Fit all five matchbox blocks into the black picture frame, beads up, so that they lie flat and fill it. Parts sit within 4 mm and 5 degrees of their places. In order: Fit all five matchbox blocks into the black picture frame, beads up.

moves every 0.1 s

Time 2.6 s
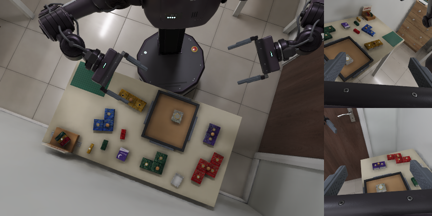C582 R478671291583534455451505413110e392700367 L558678311410540481469474591110e645664401

R500499501 L500499501
R500497501 L500497501
R500490501e500490500 L500490501e500491499
R500482501e500482500 L500481501e500482499
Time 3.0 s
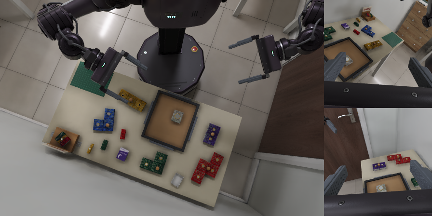C582 R478668291583534455451505413110e392698367 L558675311410540481469474591110e645663400

R500477502e499477500 L500477502e500479499
R500477502e499477499 L500477502e500481498
R500479501e500480500 L500480501e500480498
R499487501e501486502 L500487501e500482499
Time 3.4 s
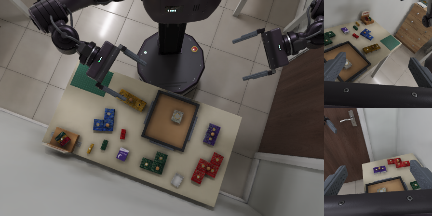C582 R478658291583534455451505413110e392688367 L558666311410540481469474591110e645653400

hold
hold
hold
hold
hold
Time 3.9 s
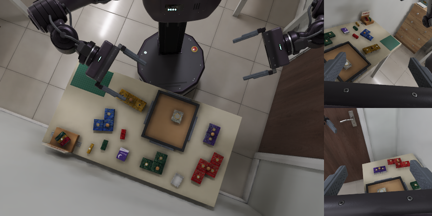C582 R478658291583534455451505413110e392687368 L558665311410540481469474591110e645651401

R499501502500500500494
R498503502500500501487
R496508503500501502500
R494513504501501502481
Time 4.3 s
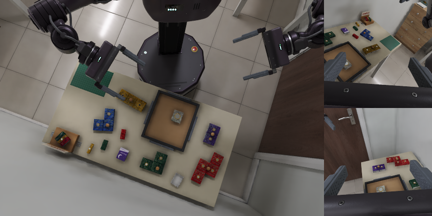C582 R477661292582535455450504413110e392688368 L558665311410540481469474591110e645651401

R492516505501501503500
R491518505501501504475
R491519505502501503500e502505513
R491520504502501503491e500501518
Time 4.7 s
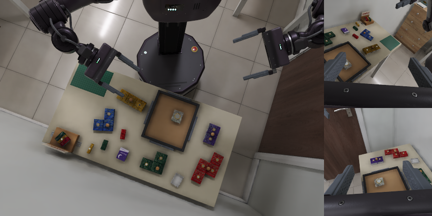C582 R473669293580540454449504414079e394693372 L558665311410540481469474591110e645651401

R491522505501501504500e499499519
R491522505501502504494e500500519
R492523505502502504500e501502517
R492525505502501503493e503503517
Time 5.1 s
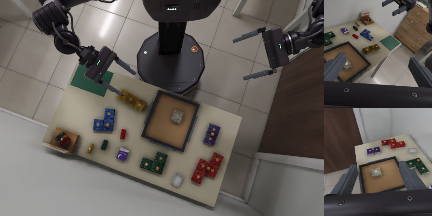C582 R469679295576545454447503415066e395693381 L558665311410540481469474591110e645651401

R491527504501501503500e503501520
R490528504501501504494e501497522
R491529505502501504500e502498520
R491531505502502503494e506503518
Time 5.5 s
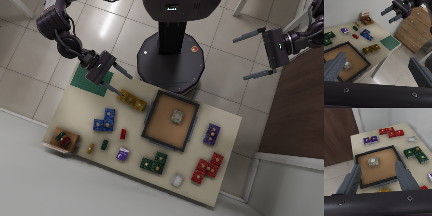C582 R466691297573550454446502416059e396694390 L558665311410540481469474591110e645651401

R491535505502502503500
R491537505501501504493
R491539504501501504500
R491541504502501504494
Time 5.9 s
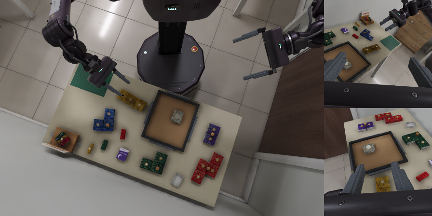C582 R461709298569555453444501417040e400696398 L558665311410540481469474591110e645651401

R491544505502502503500
R491548505502502503500
R491551505502501504500
R491552505501501504500
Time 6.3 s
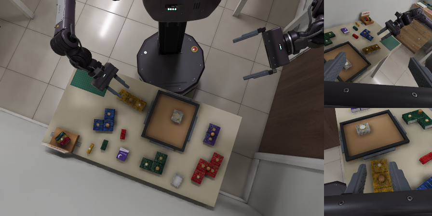C582 R458728300566559454442501418040e404698405 L558665311410540481469474591110e645651401

R492547504501501503500
R493539503501501502500
R495525503501501502500
R498513502
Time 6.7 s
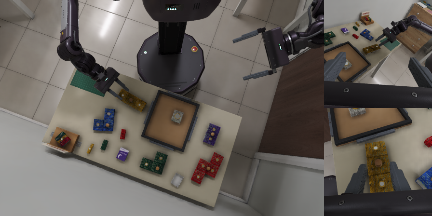C582 R455746301563562454441500419040e406699407 L558665311410540481469474591110e645651401

hold
hold
hold
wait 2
R499499501
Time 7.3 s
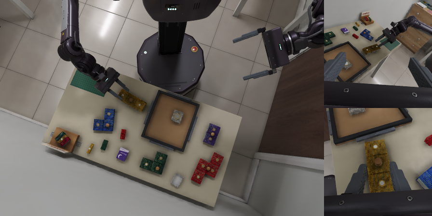C582 R455746301563562454441500419040e406699407 L558665311410540481469474591110e645651401

hold
R500499502
hold
hold
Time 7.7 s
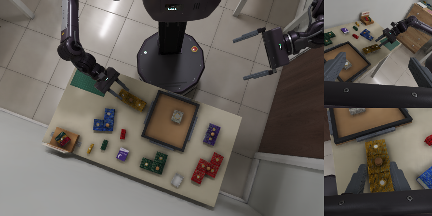C582 R455746301563562454441500419040e406699407 L558665311410540481469474591110e645651401

R503503498
R507507495
R511511492
R514513491
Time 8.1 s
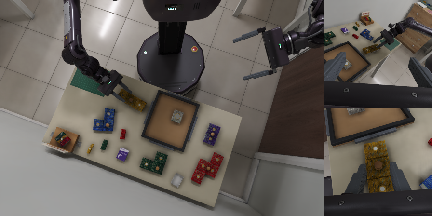C582 R459750298563562454441500419040e406700405 L558665311410540481469474591110e645651401

R512512492
R510509494
R506506497
R503503499
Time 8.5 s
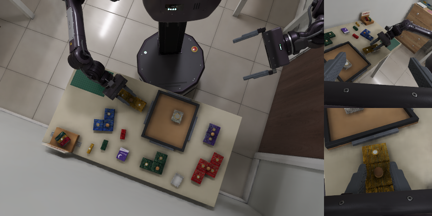C582 R463754296563562454441500419040e406703401 L558665311410540481469474591110e645651401

hold
hold
R500499501500500499460
hold
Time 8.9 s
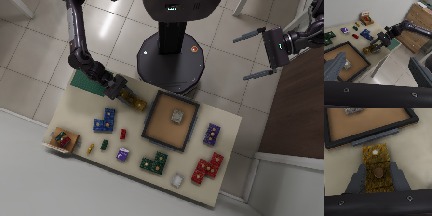C582 R463754296564562454441500419040e406703401 L558665311410540481469474591110e645651401

R500500501500500500500
hold
hold
hold
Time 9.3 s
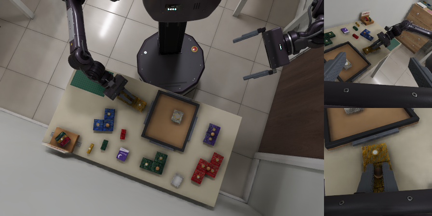C582 R463754296563562454441500419014e406703401 L558665311410540481469474591110e645651401

hold
hold
R500495500
R500490500
R500485501
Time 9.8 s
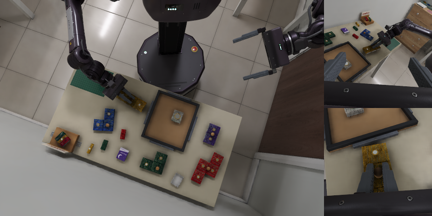C582 R463751295563562454441500419014e406703401 L558665311410540481469474591110e645651401

R500481501
R503479498
R508479493500499500500
R516482484500498500500
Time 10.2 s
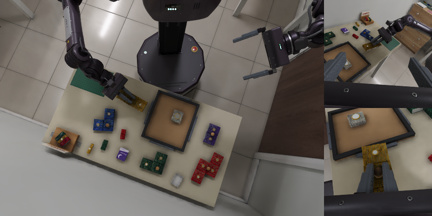C582 R465743293564562454442500419014e404702398 L558665311410540481469474591110e645651401

R525487476500497500500
R531492470500497500500e499511453
R534496467500496500500e506515450
R535498466499496500500e513516449
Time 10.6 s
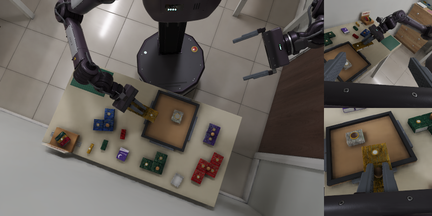C582 R479740279566562458447500416014e403706378 L558665311410540481469474591110e645651400

R536499466499496500500e519516450
R537499466500496499500e524515451
R536499466500496499500e528512452
R536499466500496500500e530508454
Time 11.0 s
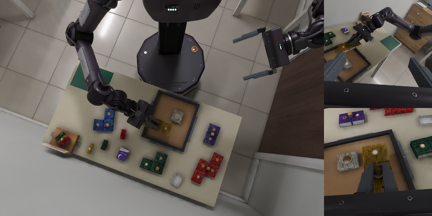C582 R495740264569562462452501412014e413712357 L558665311410540481469474591110e645651401

R535500467500496500500e531504457
R530504472499497500500
R524508478499498500500
R515511486
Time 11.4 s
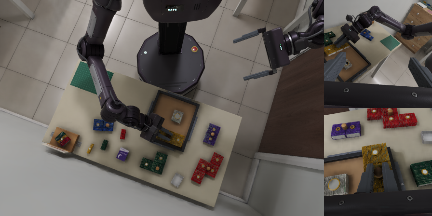C582 R507743252570562465456500410014e424713342 L558665311410540481469473591110e645651401

R507512494
R501509499500500500500
R499505501
R499503501
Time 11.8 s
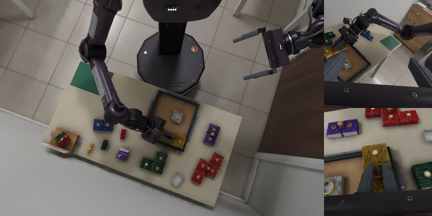C582 R508747251570562466456500410014e427713341 L558665311410540481469474591110e645651401

hold
hold
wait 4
R498499501
hold
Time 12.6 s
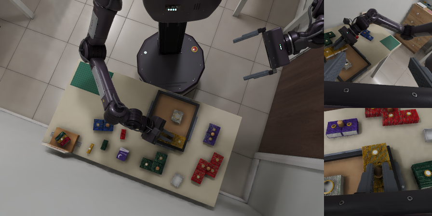C582 R508747251570562465456500410014e427713341 L558665311410540481469474591110e645651401

hold
hold
R500501501
R500503501500499500500
R500504501
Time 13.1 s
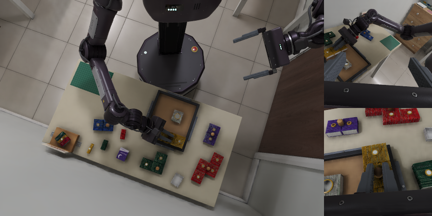C582 R508748251570562466456500410014e427713341 L558665311410540481469474591110e645651401

R500503500
R500503501
R499502501
R499503502
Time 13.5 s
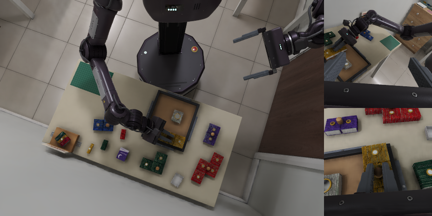C582 R508750251571562466457500410014e427714341 L558665311410540481469474591110e645651401

R499503502
R499503502
R499503501
R499504500
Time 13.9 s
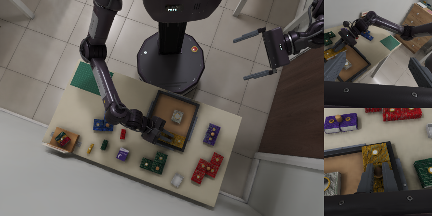C582 R508752251571562466457500410014e427714341 L558665311410540481469474591110e645651401

R500504499
R500503499
R500503500
R499502500
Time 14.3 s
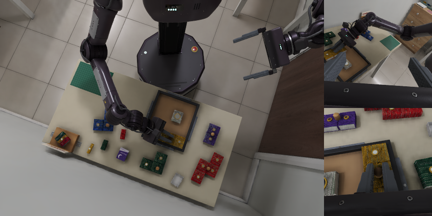C582 R509753250571562466457500410014e427714341 L558665311410540481469474591110e645651401

R499501501
hold
hold
R499501501500500500526
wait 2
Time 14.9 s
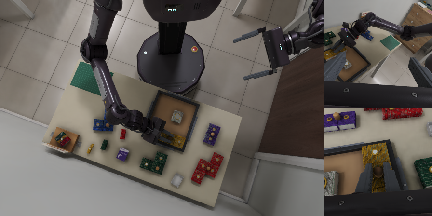C582 R508753250571562466457500410026e427714341 L558665311410540481469474591110e645651401

hold
hold
hold
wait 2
R499496501
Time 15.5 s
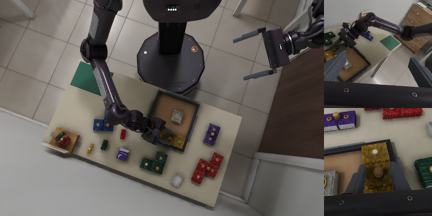C582 R508754250571562466457500410040e427714341 L558665311410540481469474591110e645651401

R499492501
R500487500
R501484499
R505483497499503500500e506501497
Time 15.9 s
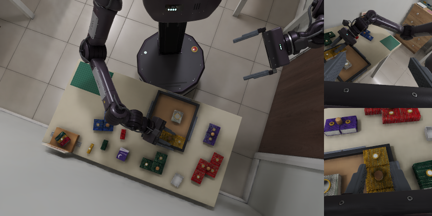C582 R509749250571562466456500410040e427713340 L558665311410540481469474591110e645651401

R510485494499506499500
R520490488500509499500
R527494482500512499500
R531497479499515499500
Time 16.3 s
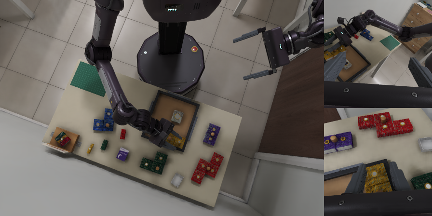C582 R517744244566561457445500416040e433715338 L558665311410540481469474591110e645651401

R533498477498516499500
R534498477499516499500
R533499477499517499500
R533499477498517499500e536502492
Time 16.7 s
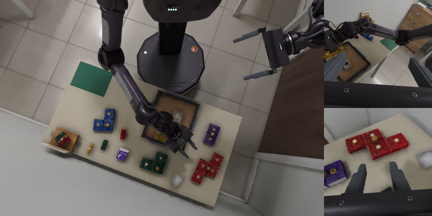C582 R532744234555560441427500432040e446717335 L558665311410540481469474591110e645651401

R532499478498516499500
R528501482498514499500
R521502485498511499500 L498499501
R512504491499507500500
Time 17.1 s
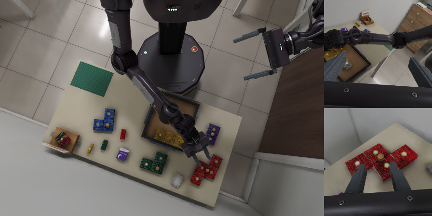C582 R545745225542558430414500448040e460715330 L559665311410540481469473591110e645651401

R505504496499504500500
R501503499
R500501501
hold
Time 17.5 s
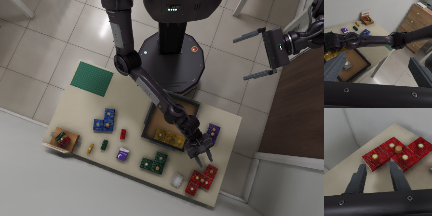C582 R546747224540557428413500451040e462715329 L558665311410540481469474591110e645651401

hold
hold
R498499499
R497498497
R494496492
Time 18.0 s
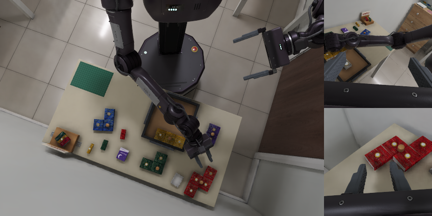C582 R546746223540557428413500451040e462714329 L558665311410540481469474591110e645651401

R490495486
R487495479501500500500
R486496476
R487498479
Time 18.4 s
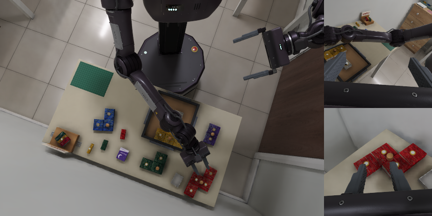C582 R541745214540558429413500451040e463710324 L558665311410540481469474591110e645651401

R488501483
R492503490
R496503496500501500500
R498503499
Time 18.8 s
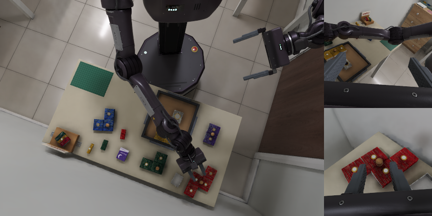C582 R538746209539558429412500452040e464708322 L558665311410540481469474591110e645651401

R499501500
R499500501
hold
hold
hold
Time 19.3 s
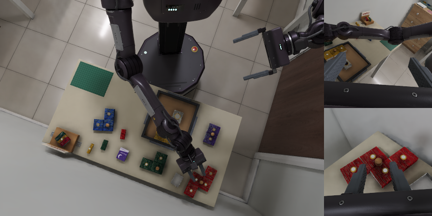C582 R538747209539558429412500452040e464707322 L558665311410540481469474591110e645651401

R501502497
R503506493
R506509489
R507511487500499500500
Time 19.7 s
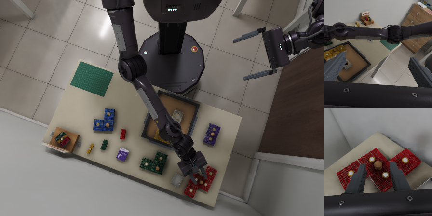C582 R540751205539558429412500452040e469704319 L558665311410540481469474591110e645651401

R507509489
R504507492499500500500
R502504495
R500501498
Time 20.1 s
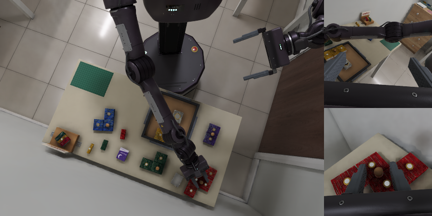C582 R542754201540558429413500451040e477697316 L558665311410540481469473591110e645651401

hold
R499499502
R499499502500500500460
hold
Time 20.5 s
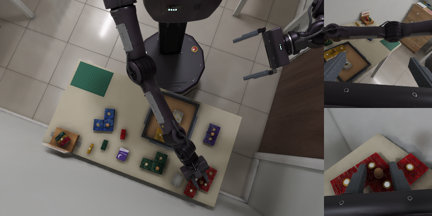C582 R543754200540558429413500451040e478696315 L558665311410540481469474591110e645651401

hold
hold
hold
hold
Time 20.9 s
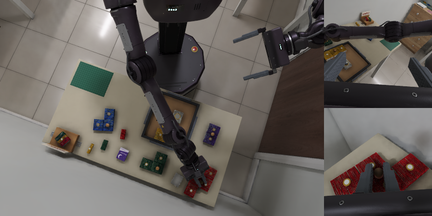C582 R543754200539558429413500451015e478696315 L558665311410540481469474591110e645651401

hold
hold
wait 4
R498498503
hold
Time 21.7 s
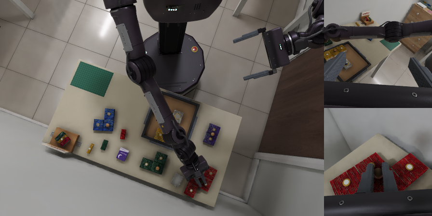C582 R543754200539558429413500451014e478696315 L558665311410540481469474591110e645651401

hold
hold
R499494502
R499489502
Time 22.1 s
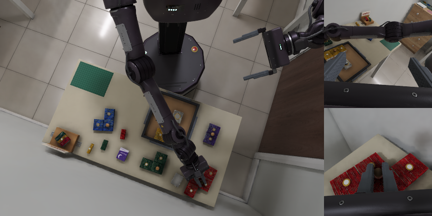C582 R542753200539558429413500451014e477697315 L558665311410540481469473591110e645651401

R498484502
R497480503
R495478506
R492478511500499499500
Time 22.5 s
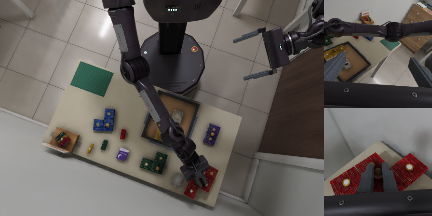C582 R542746201539558429413500452014e472699316 L558665311410540481469473591110e645651401

R485482522
R477486533500498500500
R471492541500498500500
R468497544500498500500
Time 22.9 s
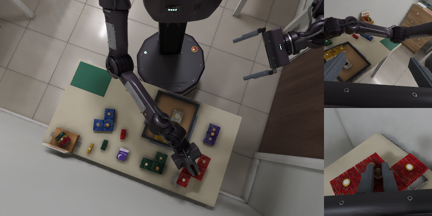C582 R531740217541558430414500449014e455710324 L558665311410540481469474591110e645651401

R468500546500497500500
R468500546500497500500
R468500546500497500500e463512535
R468501546500497500500e464509537
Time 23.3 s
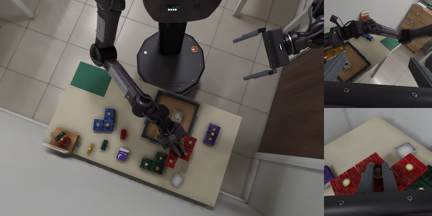C582 R517740237544558431416499446014e436717339 L558665311410540481469474591110e645651401

R468501546e463503536
R467501546500498499500e462497537
R467501545500497499500e462492538
R468501544500497500500e463487537
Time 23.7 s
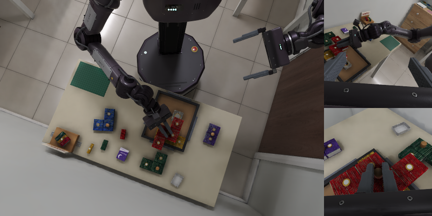C582 R504740257547557433418500443014e419716356 L558665311410540481469474591110e645651401

R473505539500498500500
R479509531501498500500
R486513519
R492514510
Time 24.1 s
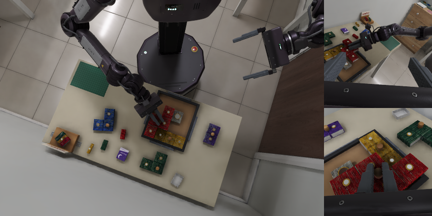C582 R496744269548558435419500441014e408710368 L558665311410540481469474591110e645651401

R497511504
R499505501
R499503501
hold
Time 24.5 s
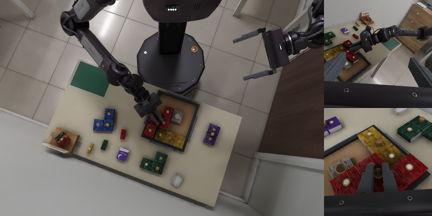C582 R495747269548558434419500441014e408710370 L558665311410540481469474591110e645651401

hold
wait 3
R501500500
hold
hold
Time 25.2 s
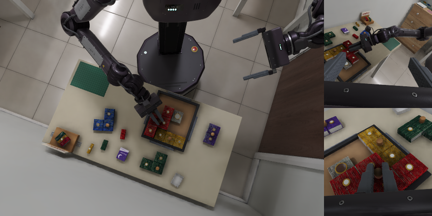C582 R496747269548558434419500441014e408710370 L558665311410540481469474591110e645651401

hold
R500500500499500500500
hold
R500501500
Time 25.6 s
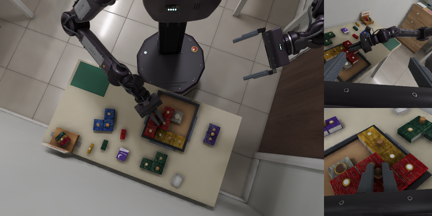C582 R496747269548558434419500441014e408711370 L558665311410540481469474591110e645651401

hold
R499501500
R499503501
R499504501
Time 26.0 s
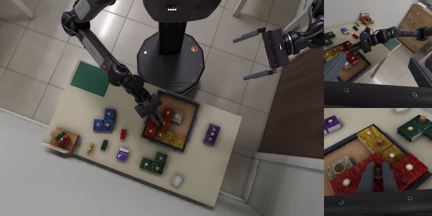C582 R496748268548558434419500441014e408711370 L558665311410540481469474591110e645651401

R500503501
R500503501
R501503501
R501503501
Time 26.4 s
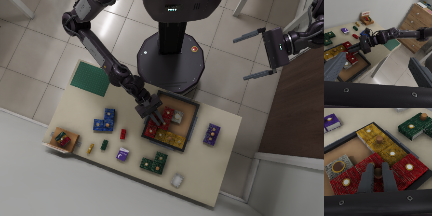C582 R496750268548558434419500441014e409711370 L558665311410540481469474591110e645651401

R500503501
R499504500
R498504499
R498504500
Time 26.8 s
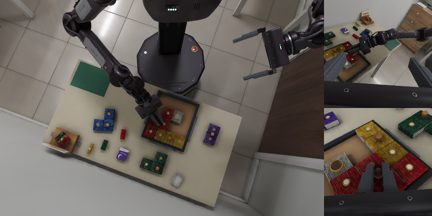C582 R496752268548558434419500441014e409712370 L558665311410540481469474591110e645651401

R499503501
R499502500
R500502500
hold
hold
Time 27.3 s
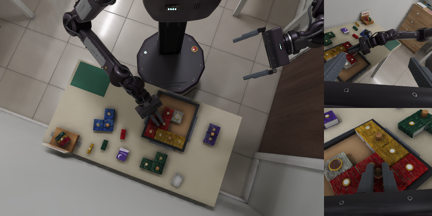C582 R496753268548558434419499441014e409712370 L558665311410540481469474591110e645651400

R499500500
R499499500500500500526
hold
hold
hold
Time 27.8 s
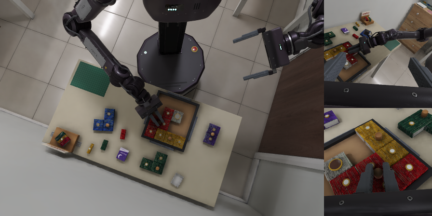C582 R496753268548558434419499441024e409712370 L558665311410540481469474591110e645651400

R500499501
hold
hold
hold
R500497501
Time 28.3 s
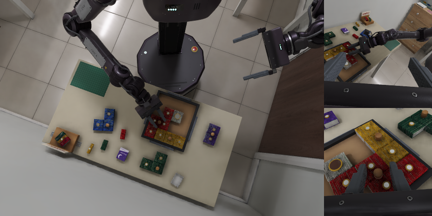C582 R496753268548558434419499441040e409712370 L558665311410540481469474591110e645651401

R499493501
R499488500
R499486499500501500500
R499485495500503500500
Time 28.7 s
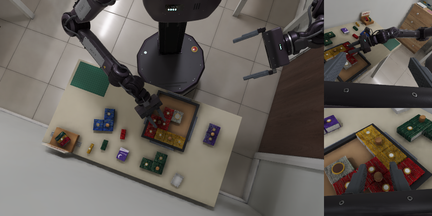C582 R496748268548558434419499441040e409711369 L558665311410540481469474591110e645651401

R499487488500505500500e509506493
R498491478500509500500e517512489
R497495470501514500500
R497497465501516500500
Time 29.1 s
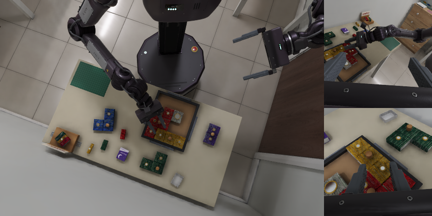C582 R495745258538558428412500453040e415715365 L558665311410540481469474591110e645651401

R497499463500517500500
R496499463500517500500
R496499463500517500500
R496499463500517500500
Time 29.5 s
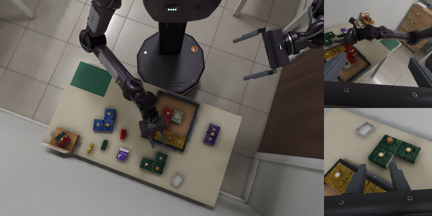C582 R494744241519559421403500477040e425719354 L558665311410540481469474591110e645651401

R496500464500517500500e527501470
R496501469500514500500
R497503476500512500500
R497504485500508500500
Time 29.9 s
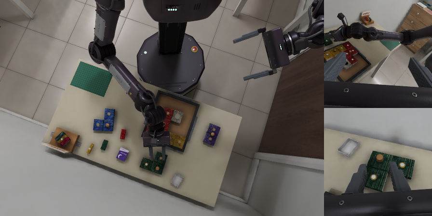C582 R493745227501559420400500499040e435718342 L558665311410540481469474591110e645651401

R498504493499504500500
R499503498
R499501500
hold
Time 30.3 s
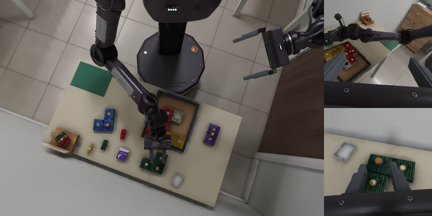C582 R493747225498559419400500502040e437718340 L558665311410540481469474591110e645651401

hold
R499503497
R499507492
R499510487
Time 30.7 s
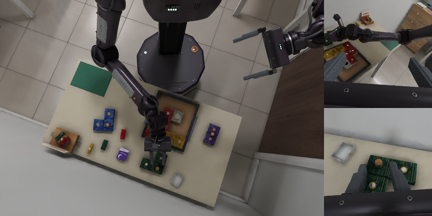C582 R493749223498559419400500502040e438718339 L558665311410540481469474591110e645651401

R499512485
R499511486
R498509489
R499505493
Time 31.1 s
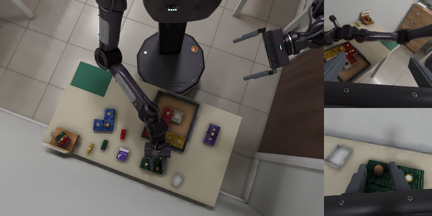C582 R492754216498559419400500502040e442717336 L558665311410540481469473591110e645651401

R499502496
hold
hold
R499499501500500500460
hold
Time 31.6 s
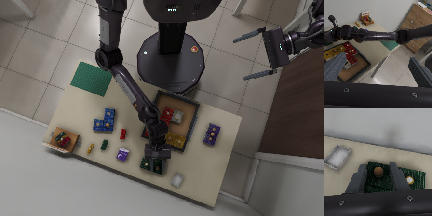C582 R492755216498559419400500502040e442717335 L558665311410540481469474591110e645651401

hold
hold
hold
hold
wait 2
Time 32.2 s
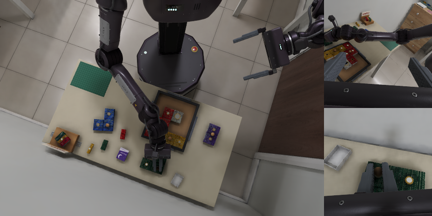C582 R492755216498559419400500502014e442716335 L558665311410540481469474591110e645651401

R499495501
R499490501
R499484501
R499480502500499500500e500500500
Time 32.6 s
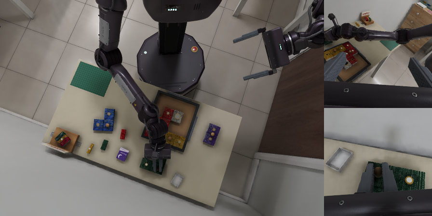C582 R492751216498559419400500502014e442716335 L558665311410540481469474591110e645651401

R500478504500498500500
R503480507500496499500
R507483513500492499500
R511487521500487500500
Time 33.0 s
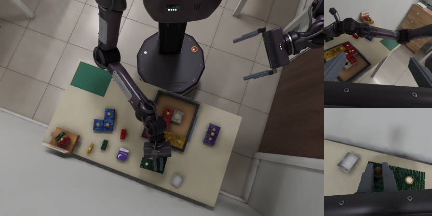C582 R494742219505559419400501495014e440717337 L558665311410540481469473591110e645651401

R514492526500484500500
R515496528500482500500
R517499529500481500500e494507519
R517500530500481500500e495506517
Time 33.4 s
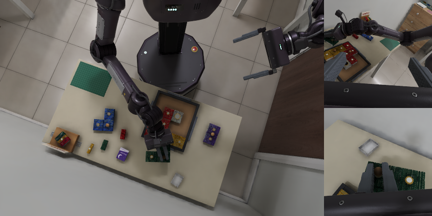C582 R501740231525559423405500469014e435720345 L558665311410540481469474591110e645651401

R517499530500481500500e494504513
R516499530500481499500
R517500530500481499500
R517500530500481500500
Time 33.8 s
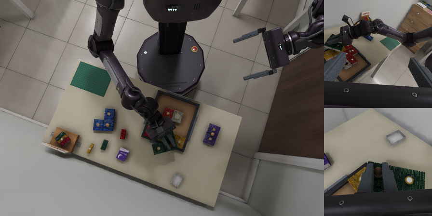C582 R509740244546558433417500444014e432721351 L558665311410540481469473591110e645651401

R517499530500481500500
R516500530500481500500
R516500530500480500500e497498497
R517499530500480500500
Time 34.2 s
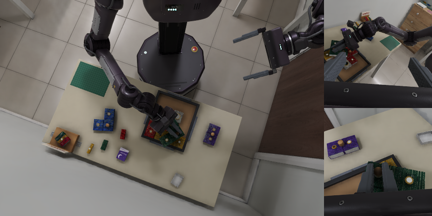C582 R517740257563559449437499422014e429720351 L558665311410540481469474591110e645651401

R517499530501481500500
R516499530501481500500
R516499530500481499500
R516500531500481499500
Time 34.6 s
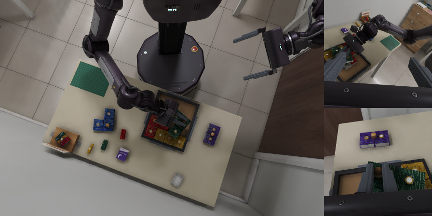C582 R524740270575559469462500408014e428718348 L558665311410540481469474591110e645651401

R516499530500481500500
R515500530500482500500
R513504526500484500500e508500493
R511508521500487500500
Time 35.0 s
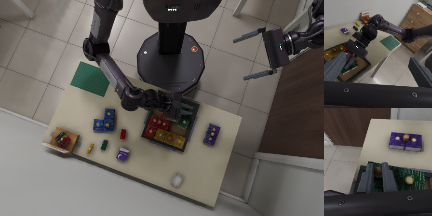C582 R531741282580559490488500401014e429717344 L558665311410540481469474591110e645651401

R507511513500492500500
R503513507500496500500
R500510503
R499505502
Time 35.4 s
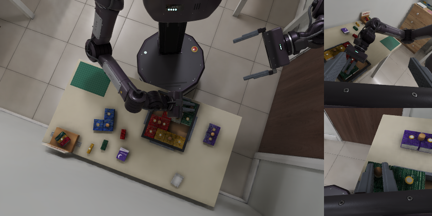C582 R533746285581559497496500400014e431718344 L558665311410540481469474591110e645651401

R499503501
hold
hold
hold
R499500500
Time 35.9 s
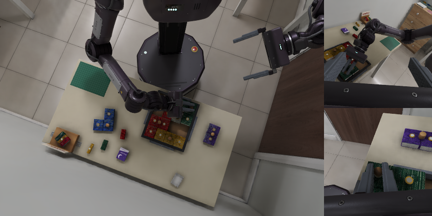C582 R533747286581559497496500400014e431718344 L558665311410540481469474591110e645651401

R499501500499500500500
R500501500
R500501500
R499502500
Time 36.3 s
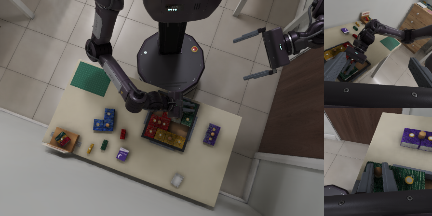C582 R534748285581559496496499400014e431718344 L558665311410540481469474591110e645651401

R499503501
R499503501
R499503501
R498503501
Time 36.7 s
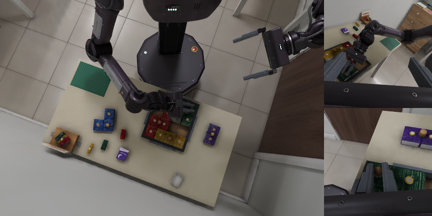C582 R534750285581559496496499400014e431718345 L558665311410540481469474591110e645651401

R497503500
R497503500
R499504501
R500504501
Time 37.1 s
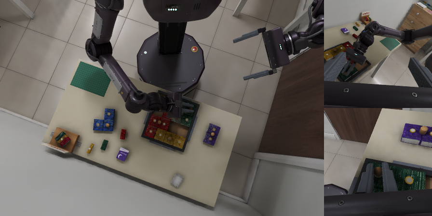C582 R533752285581559496496499400014e431718345 L558665311410540481469474591110e645651401

R501504501
R500504501
R499503502
R499502502
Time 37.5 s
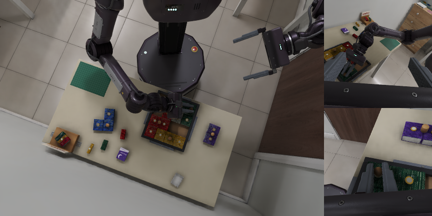C582 R534753285581559496496499400014e431719345 L558665311410540481469474591110e645651401

hold
R499501501
hold
hold
R499501501500500500527
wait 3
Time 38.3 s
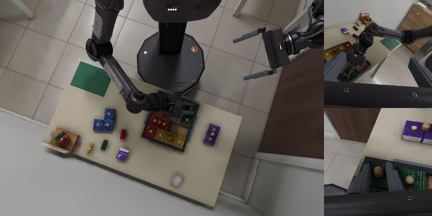C582 R534754285581559496496500400034e431719345 L558665311410540481469473591110e645651401

hold
hold
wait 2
R499496501
R499492501
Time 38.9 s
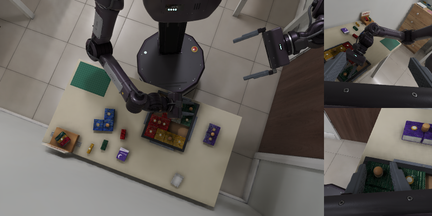C582 R534753285581559496496500400041e431719345 L558665311410540481469474591110e645651401

R500487500
R500484500500501500500
R502483497500503500500
R504485493500506501500
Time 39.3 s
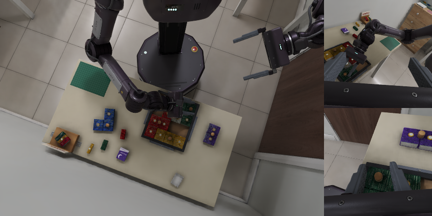C582 R534747285581559495493500400041e431718344 L558665311410540481469474591110e645651401

R508489488500510501500e510504500
R512494483500514501500
R514497481500516502500
R514499479500517502500
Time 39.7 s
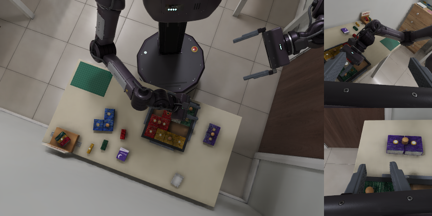C582 R538744278578560482478500403041e436720344 L558665311410540481469474591110e645651401

R515499479500518502500
R515500479501518502500
R514499479501518502500
R513499479501517502500
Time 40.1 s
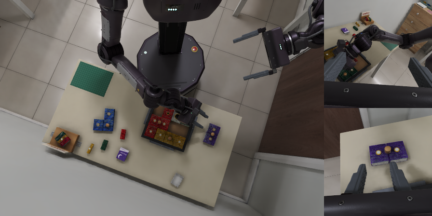C582 R546744268567564461450500413041e444722343 L558665311410540481469474591110e645651401

R511501482501515501500e519503498
R509503487500512501500e516503499
R505505493500508501500
R502504497500504500500
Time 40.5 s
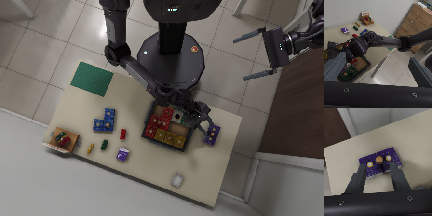C582 R550746261557566451435500424041e450723342 L558665311410540481469473591110e645651401

R500503499
R499501500
hold
R499500501
hold
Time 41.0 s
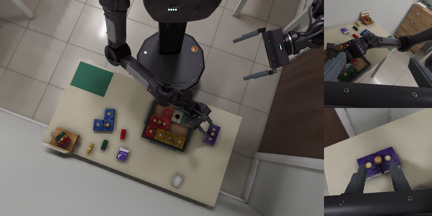C582 R551747261557565450434500425041e450723342 L558665311410540481469474591110e645651401

hold
R502502498
R506506495
R510509491
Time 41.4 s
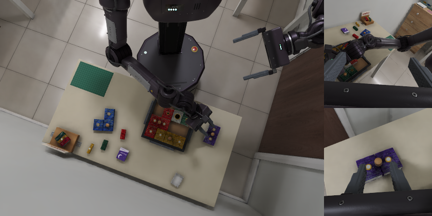C582 R553749259557565450434500425041e451722341 L558665311410540481469474591110e645651401

R512511490
R511511491
R508508493
R505504496
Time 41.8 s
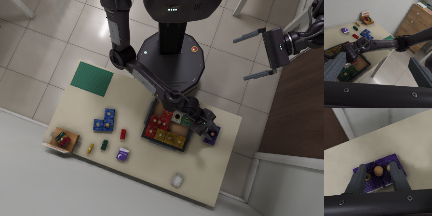C582 R557753255557565450434500425041e456721338 L558665311410540481469473591110e645651401

R502502498
hold
hold
R499499501500500500460
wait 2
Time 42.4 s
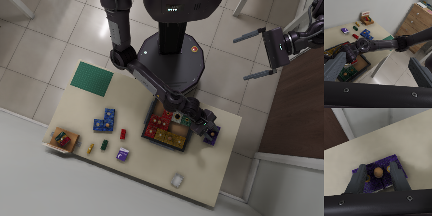C582 R558754254557566450434500425040e457721337 L558665311410540481469474591110e645651401

hold
hold
hold
hold
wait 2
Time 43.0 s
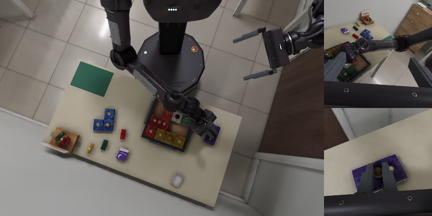C582 R558754254557566450434500425013e457721337 L558665311410540481469474591110e645651401

hold
R499495501
R499490501
R499484500
R499480501e504499499
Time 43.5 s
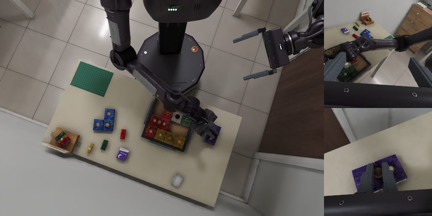C582 R558752254557566450434500425013e457720337 L558665311410540481469474591110e645651401

R498478502500502500500e504500500
R495479501500505500500e502500500
R491483501500508500500e499501502
R487487502500512500500e495502504
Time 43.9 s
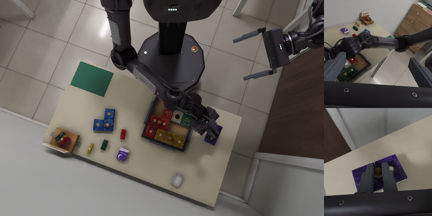C582 R556742255553566447429500429013e457721338 L558665311410540481469474591110e645651401

R484492503500516500500e491502503
R482497503500518500500e489499500
R481500502500519500500e488496496
R482499502499519500500e489493491
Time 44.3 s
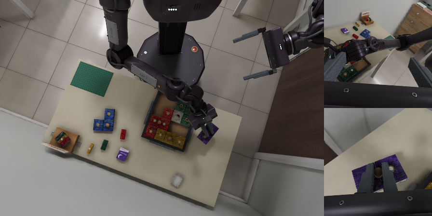C582 R549740255538566435413500450013e452720338 L558665311410540481469474591110e645651401

R482499503499518500500
R481500503500518500500
R481499503500519500500
R481499503500519500500
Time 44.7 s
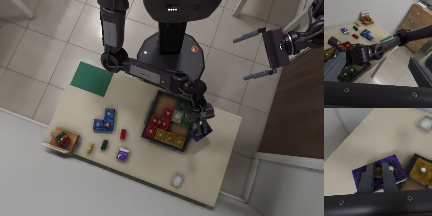C582 R541740256518565427403500476013e448716332 L558665311410540481469474591110e645651401

R481499503500519500500
R481499503500518500500
R482499503500518500500
R482499503500519501500
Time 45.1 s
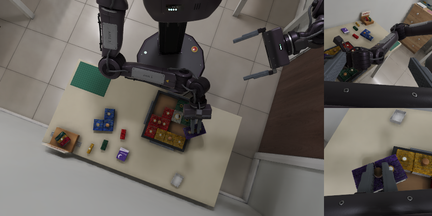C582 R533740257498565424400501504013e448708323 L558665311410540481469474591110e645651401

R482499503500519500500
R481499504501518500500
R481500504501518500500
R482499504500519500500
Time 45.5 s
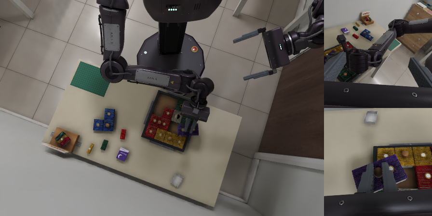C582 R525740259476566428405501532013e452703318 L558665311410540481469474591110e645651401

R482499504500519500500
R483500504500518500500
R484504504500515500500
R487508503500512500500
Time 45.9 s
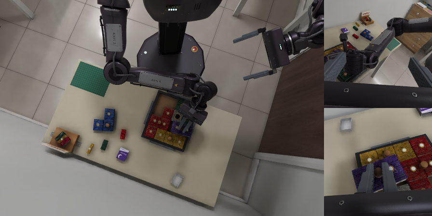C582 R518741260458565437417501555013e455700316 L558665311410540481469474591110e645651401

R491512502500508500500
R495513502500504500500
R498510501
R499505501
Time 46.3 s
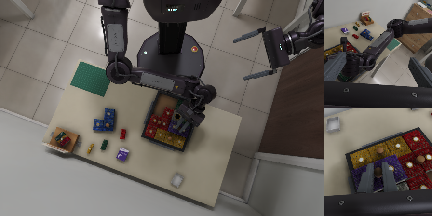C582 R516746260453565440421500562013e457702317 L558665311410540481469474591110e645651401

R499502501
R499501501
hold
hold
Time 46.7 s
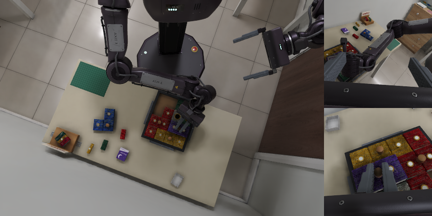C582 R516747260454565440421501562013e457702317 L558665311410540481469474591110e645651401

hold
R499501500
R499502500
R499502501501500500500
R499502501
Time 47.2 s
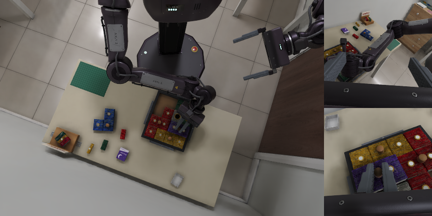C582 R516748260454566441421500562013e457703317 L558665311410540481469474591110e645651401

R499503501500500500500
R499503501
R499503501
R498502501
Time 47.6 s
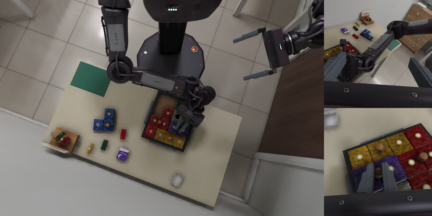C582 R516750260453566441421500562013e457703318 L558665311410540481469474591110e645651401

R498503501
R499504501
R499504501
R500504501
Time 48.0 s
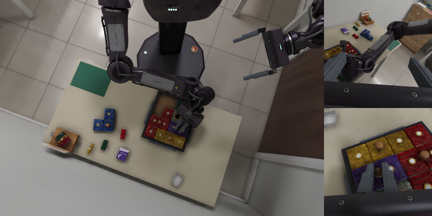C582 R515752260453566441421500562013e457704318 L558665311410540481469474591110e645651401

R499504501
R499503501
R499502501
hold
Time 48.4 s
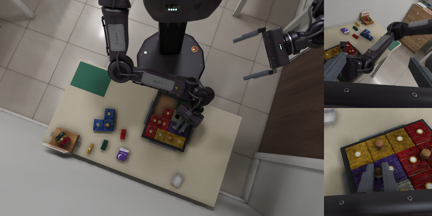C582 R515753260453566441421500562013e458704319 L558665311410540481469474591110e645651401

hold
hold
R499500501
R499499501500500500527
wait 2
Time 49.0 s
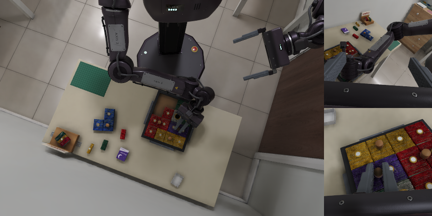C582 R516753260453566441421500562014e458704319 L558665311410540481469473591110e645651401

hold
hold
hold
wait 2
R499496500
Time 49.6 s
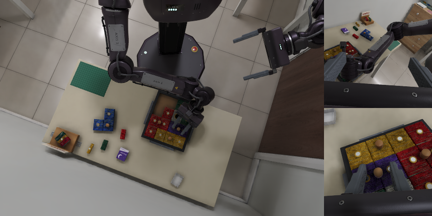C582 R516753260453566441421500562040e458704319 L558665311410540481469474591110e645651401

R499492501
R499488501e501494495
R497486501
R490485502500501500500
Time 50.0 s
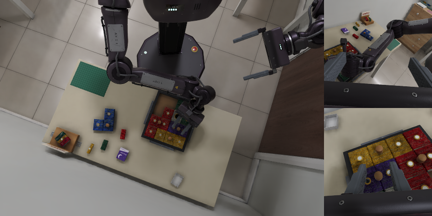C582 R515748260453566441421500562040e457702317 L558665311410540481469474591110e645651401

R480486503500503500500
R466490504499506500500
R454495506499507501500
R446498508499508501500e463491503
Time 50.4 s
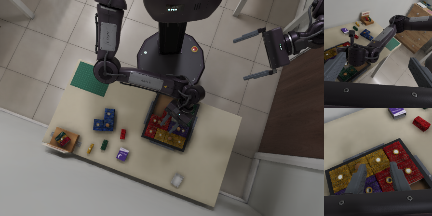C582 R499744262448565444427500568040e446699316 L558665311410540481469474591110e645651401

R443499509499509501500e462491506
R443500509500509501500e462491509
R443500508500509501500e463492512
R443499508499509501500e464491515
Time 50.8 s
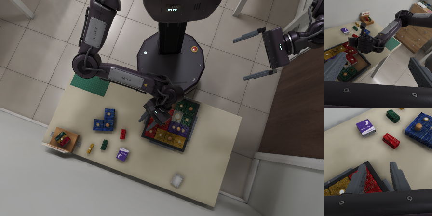C582 R474744266441564451437500577040e428695320 L558665311410540481469474591110e645651401

R443500508499509501500e465491517
R443500508499509501500e467491519
R445500508500509501500e470493520
R452501507500508501500e476495519
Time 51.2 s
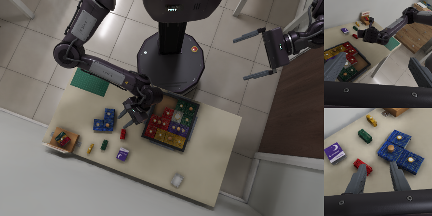C582 R450744269434563459447500585040e413690329 L558665311410540481469474591110e645651401

R461503506500506501500e483497516
R475504504500504500500e491499510
R488505502
R496504502
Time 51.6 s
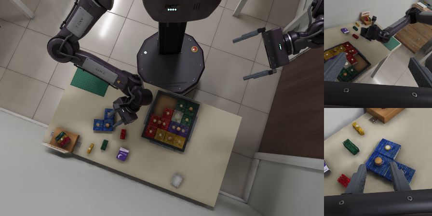C582 R440747270432563462451500587040e408690334 L558665311410540481469474591110e645651401

R499502501
hold
hold
hold
R496503499
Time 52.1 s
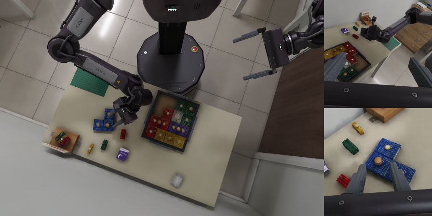C582 R440747270432563462451500587040e408690334 L558665311410540481469474591110e645651401

R492506496499500501500
R487510495
R486512493
R487511494
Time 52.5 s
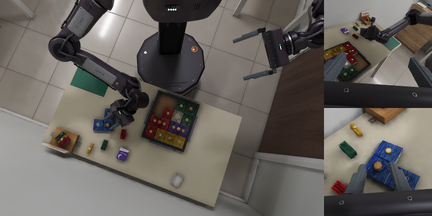C582 R436751268431562462452500587040e408692336 L558665311410540481469474591110e645651401

R489509495
R493505497
R496502499
hold
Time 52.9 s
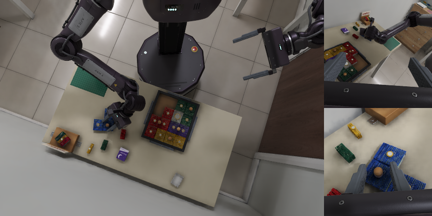C582 R432754266431562462452500587040e408695338 L558665311410540481469474591110e645651401

R499500501
R500500500500501500460
hold
R500499501
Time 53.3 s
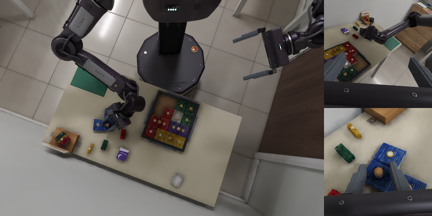C582 R432754266431562462452500588040e408695338 L558665311410540481469474591110e645651401

hold
hold
hold
hold
hold
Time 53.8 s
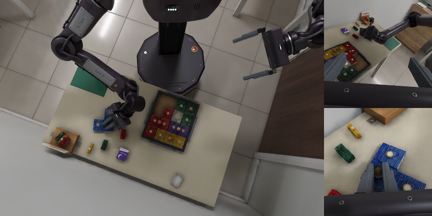C582 R432754266431562463452500588014e408695338 L558665311410540481469474591110e645651401

R500496501
R500491501
R500484501500499500500
R501480501500497500500
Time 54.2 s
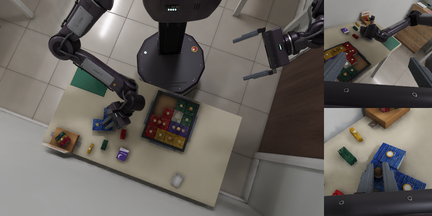C582 R432751266431562462452500588014e407693338 L558665311410540481469474591110e645651401

R505478503499493500500
R511479506500487500500
R514483507500483500500e488488508
R515487507500482500500
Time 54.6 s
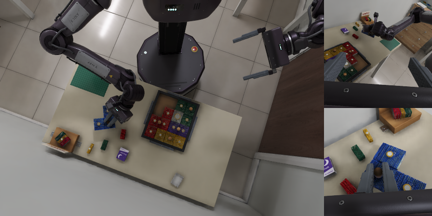C582 R437741268441562448434500575014e402688341 L558665311410540481469474591110e645651401

R515492507500481500500
R515497507500481500500
R516500507499481500500
R516500507499481500500
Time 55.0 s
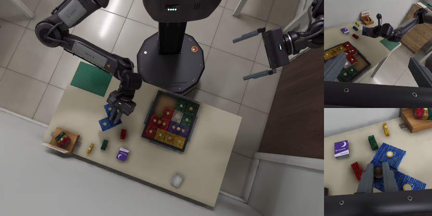C582 R445740270458562434415500553014e398687348 L558665311410540481469474591110e645651401

R514500507500483500500
R512500507500485500500e498520540
R511499506499485500500e495510540
R513499506499483500500e494503541
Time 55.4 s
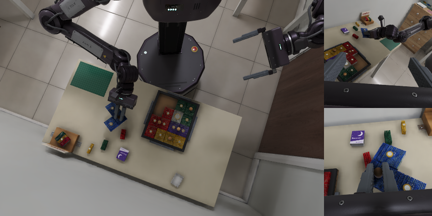C582 R450740273475562425405500531014e396694365 L558665311410540481469474591110e645651401

R516500508500481500500e495498538
R516500509500481500500e493491529
R516500509500481500500
R517500509500481500500
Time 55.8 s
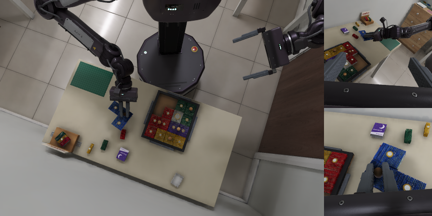C582 R457740276497561421400499503014e393690377 L558665311410540481469474591110e645651400

R517500508500480499500
R517500509500480499500
R516500509501481500500
R516500509500481500500
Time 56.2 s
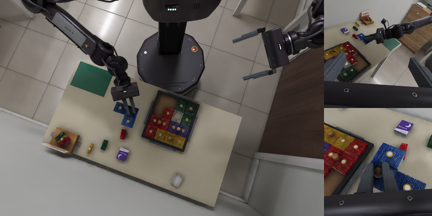C582 R465740279521562424404500473014e388677375 L558665311410540481469474591110e645651400

R516499509500480500500
R516499509500480500500
R515499508500481500500
R515499508500481500500
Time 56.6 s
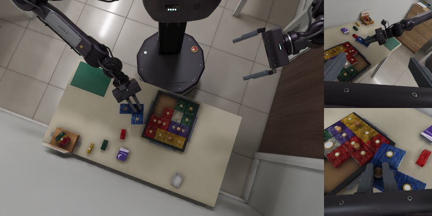C582 R472740283542562434416500446014e386668371 L558665311410540481469474591110e645651401

R516499509500481500500
R516499509500481500500
R516499510500480500500
R516499510500480500500
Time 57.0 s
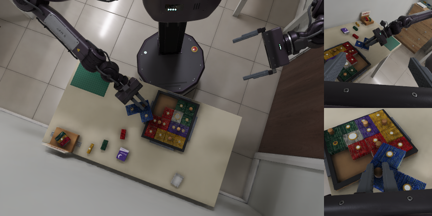C582 R479740287559562449435499424014e386669371 L558665311410540481469474591110e645651401

R515500509500481500500
R516500509500481500500
R516499510500480500500
R515499510500480500500
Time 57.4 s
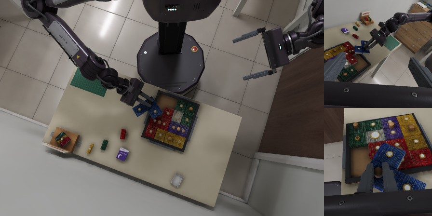C582 R486740290572562469460499408014e389679369 L558665311410540481469474591110e645651401

R515499509500481500500
R515499510500481500500
R515501510500481500500
R515505510500481500500
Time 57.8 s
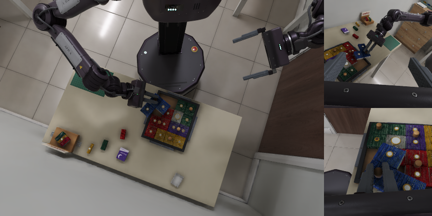C582 R492741294577562488485499401014e394688362 L558665311410540481469474591110e645651401

R515509510500480500500
R515512509500480500500
R514513508500482501500
R510509507500487501500
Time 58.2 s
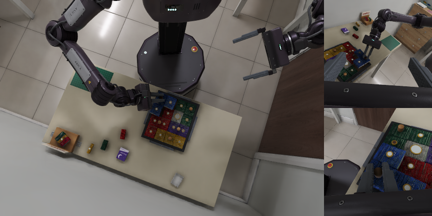C582 R499746297577562513516500401014e402696350 L558665311410540481469474591110e645651401

R506504505500492500500
R502502503
hold
R499500501
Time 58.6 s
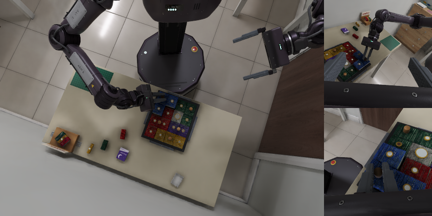C582 R500747298577562516521500402014e404697347 L558665311410540481469474591110e645651401

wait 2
R500500500
R499501499500501500500
hold
R499501500
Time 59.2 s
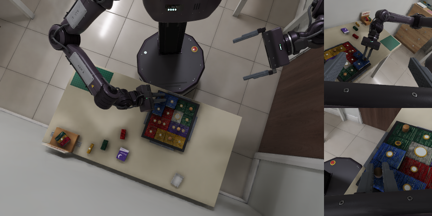C582 R500748298577562516520500402014e404697347 L558665311410540481469474591110e645651401

R500502500
R500503501
R500503501
R500503501
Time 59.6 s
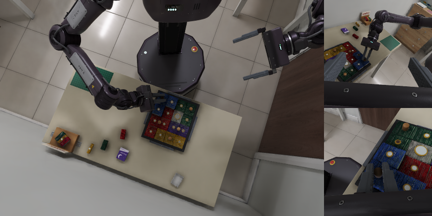C582 R500749298577562516520500402014e404698347 L558665311410540481469474591110e645651401

R500503500
R500503500
R500503500
R500504501
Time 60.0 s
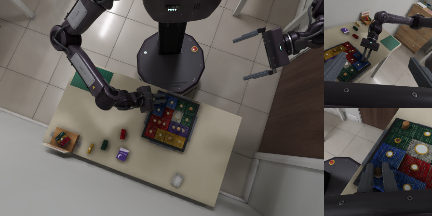C582 R501751297577562516520500402014e405698347 L558665311410540481469474591110e645651401

R500504501
R499504501
R499504501
R499503501
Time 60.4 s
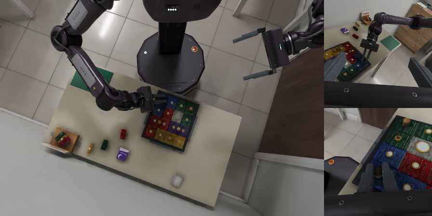C582 R501753297577562516520500402014e405699347 L558665311410540481469474591110e645651401

R499502501
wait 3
R499502501500500501526
hold
hold
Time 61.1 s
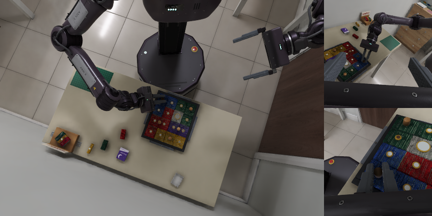C582 R501753297577562516520500402014e406699347 L558665311410540481469474591110e645651401

hold
hold
hold
hold
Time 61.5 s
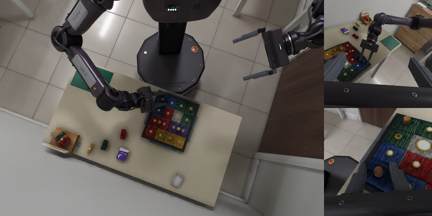C582 R500754297576563516520500402040e406699347 L558665311410540481469474591110e645651401

hold
R500499501
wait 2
R500494501
R500489502
R499482502
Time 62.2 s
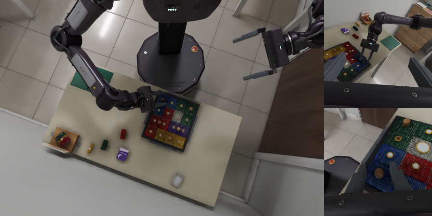C582 R501751298576563516520500402040e405698347 L558665311410540481469474591110e645651401

R498477503
R495474510
R492473518
R488473528
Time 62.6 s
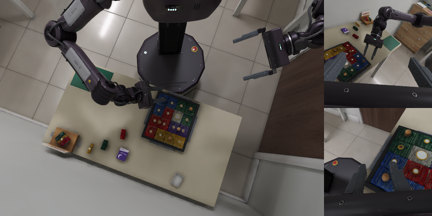C582 R499742300576563516520500402040e400694350 L558665311410540481469473591110e645651401

R485473534500500499500
R483474537e475466530
R483474537e476455530
R486476533
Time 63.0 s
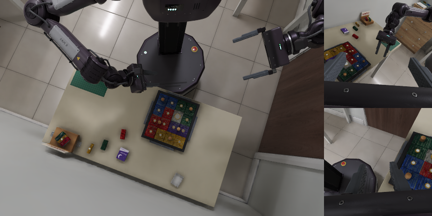C582 R492729317577562515520500402040e389677363 L558665311410540481469474591110e645651401

R489479527
R493485518
R497491510
hold
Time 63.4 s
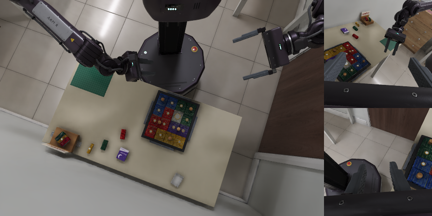C582 R489723325576563516520500402040e386653367 L558665311410540481469474591110e645651401

hold
hold
hold
hold
hold
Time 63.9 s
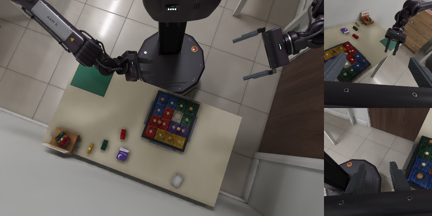C582 R489722325577562516520500402040e386652367 L558665311410540481469474591110e645651401

hold
hold
R499499502
hold
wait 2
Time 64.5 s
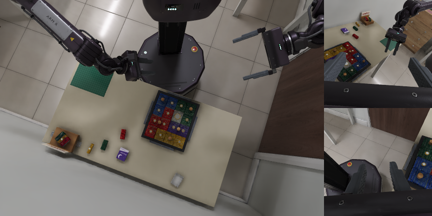C582 R488722325577562516520500402040e386651367 L558665311410540481469474591110e645651401

hold
hold
hold
hold
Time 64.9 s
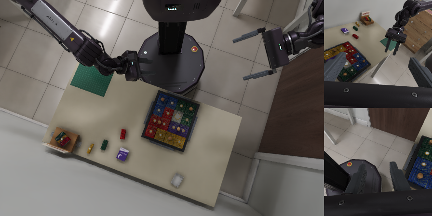C582 R489722325577562516520500402040e386651367 L558665311410540481469474591110e645651401

done
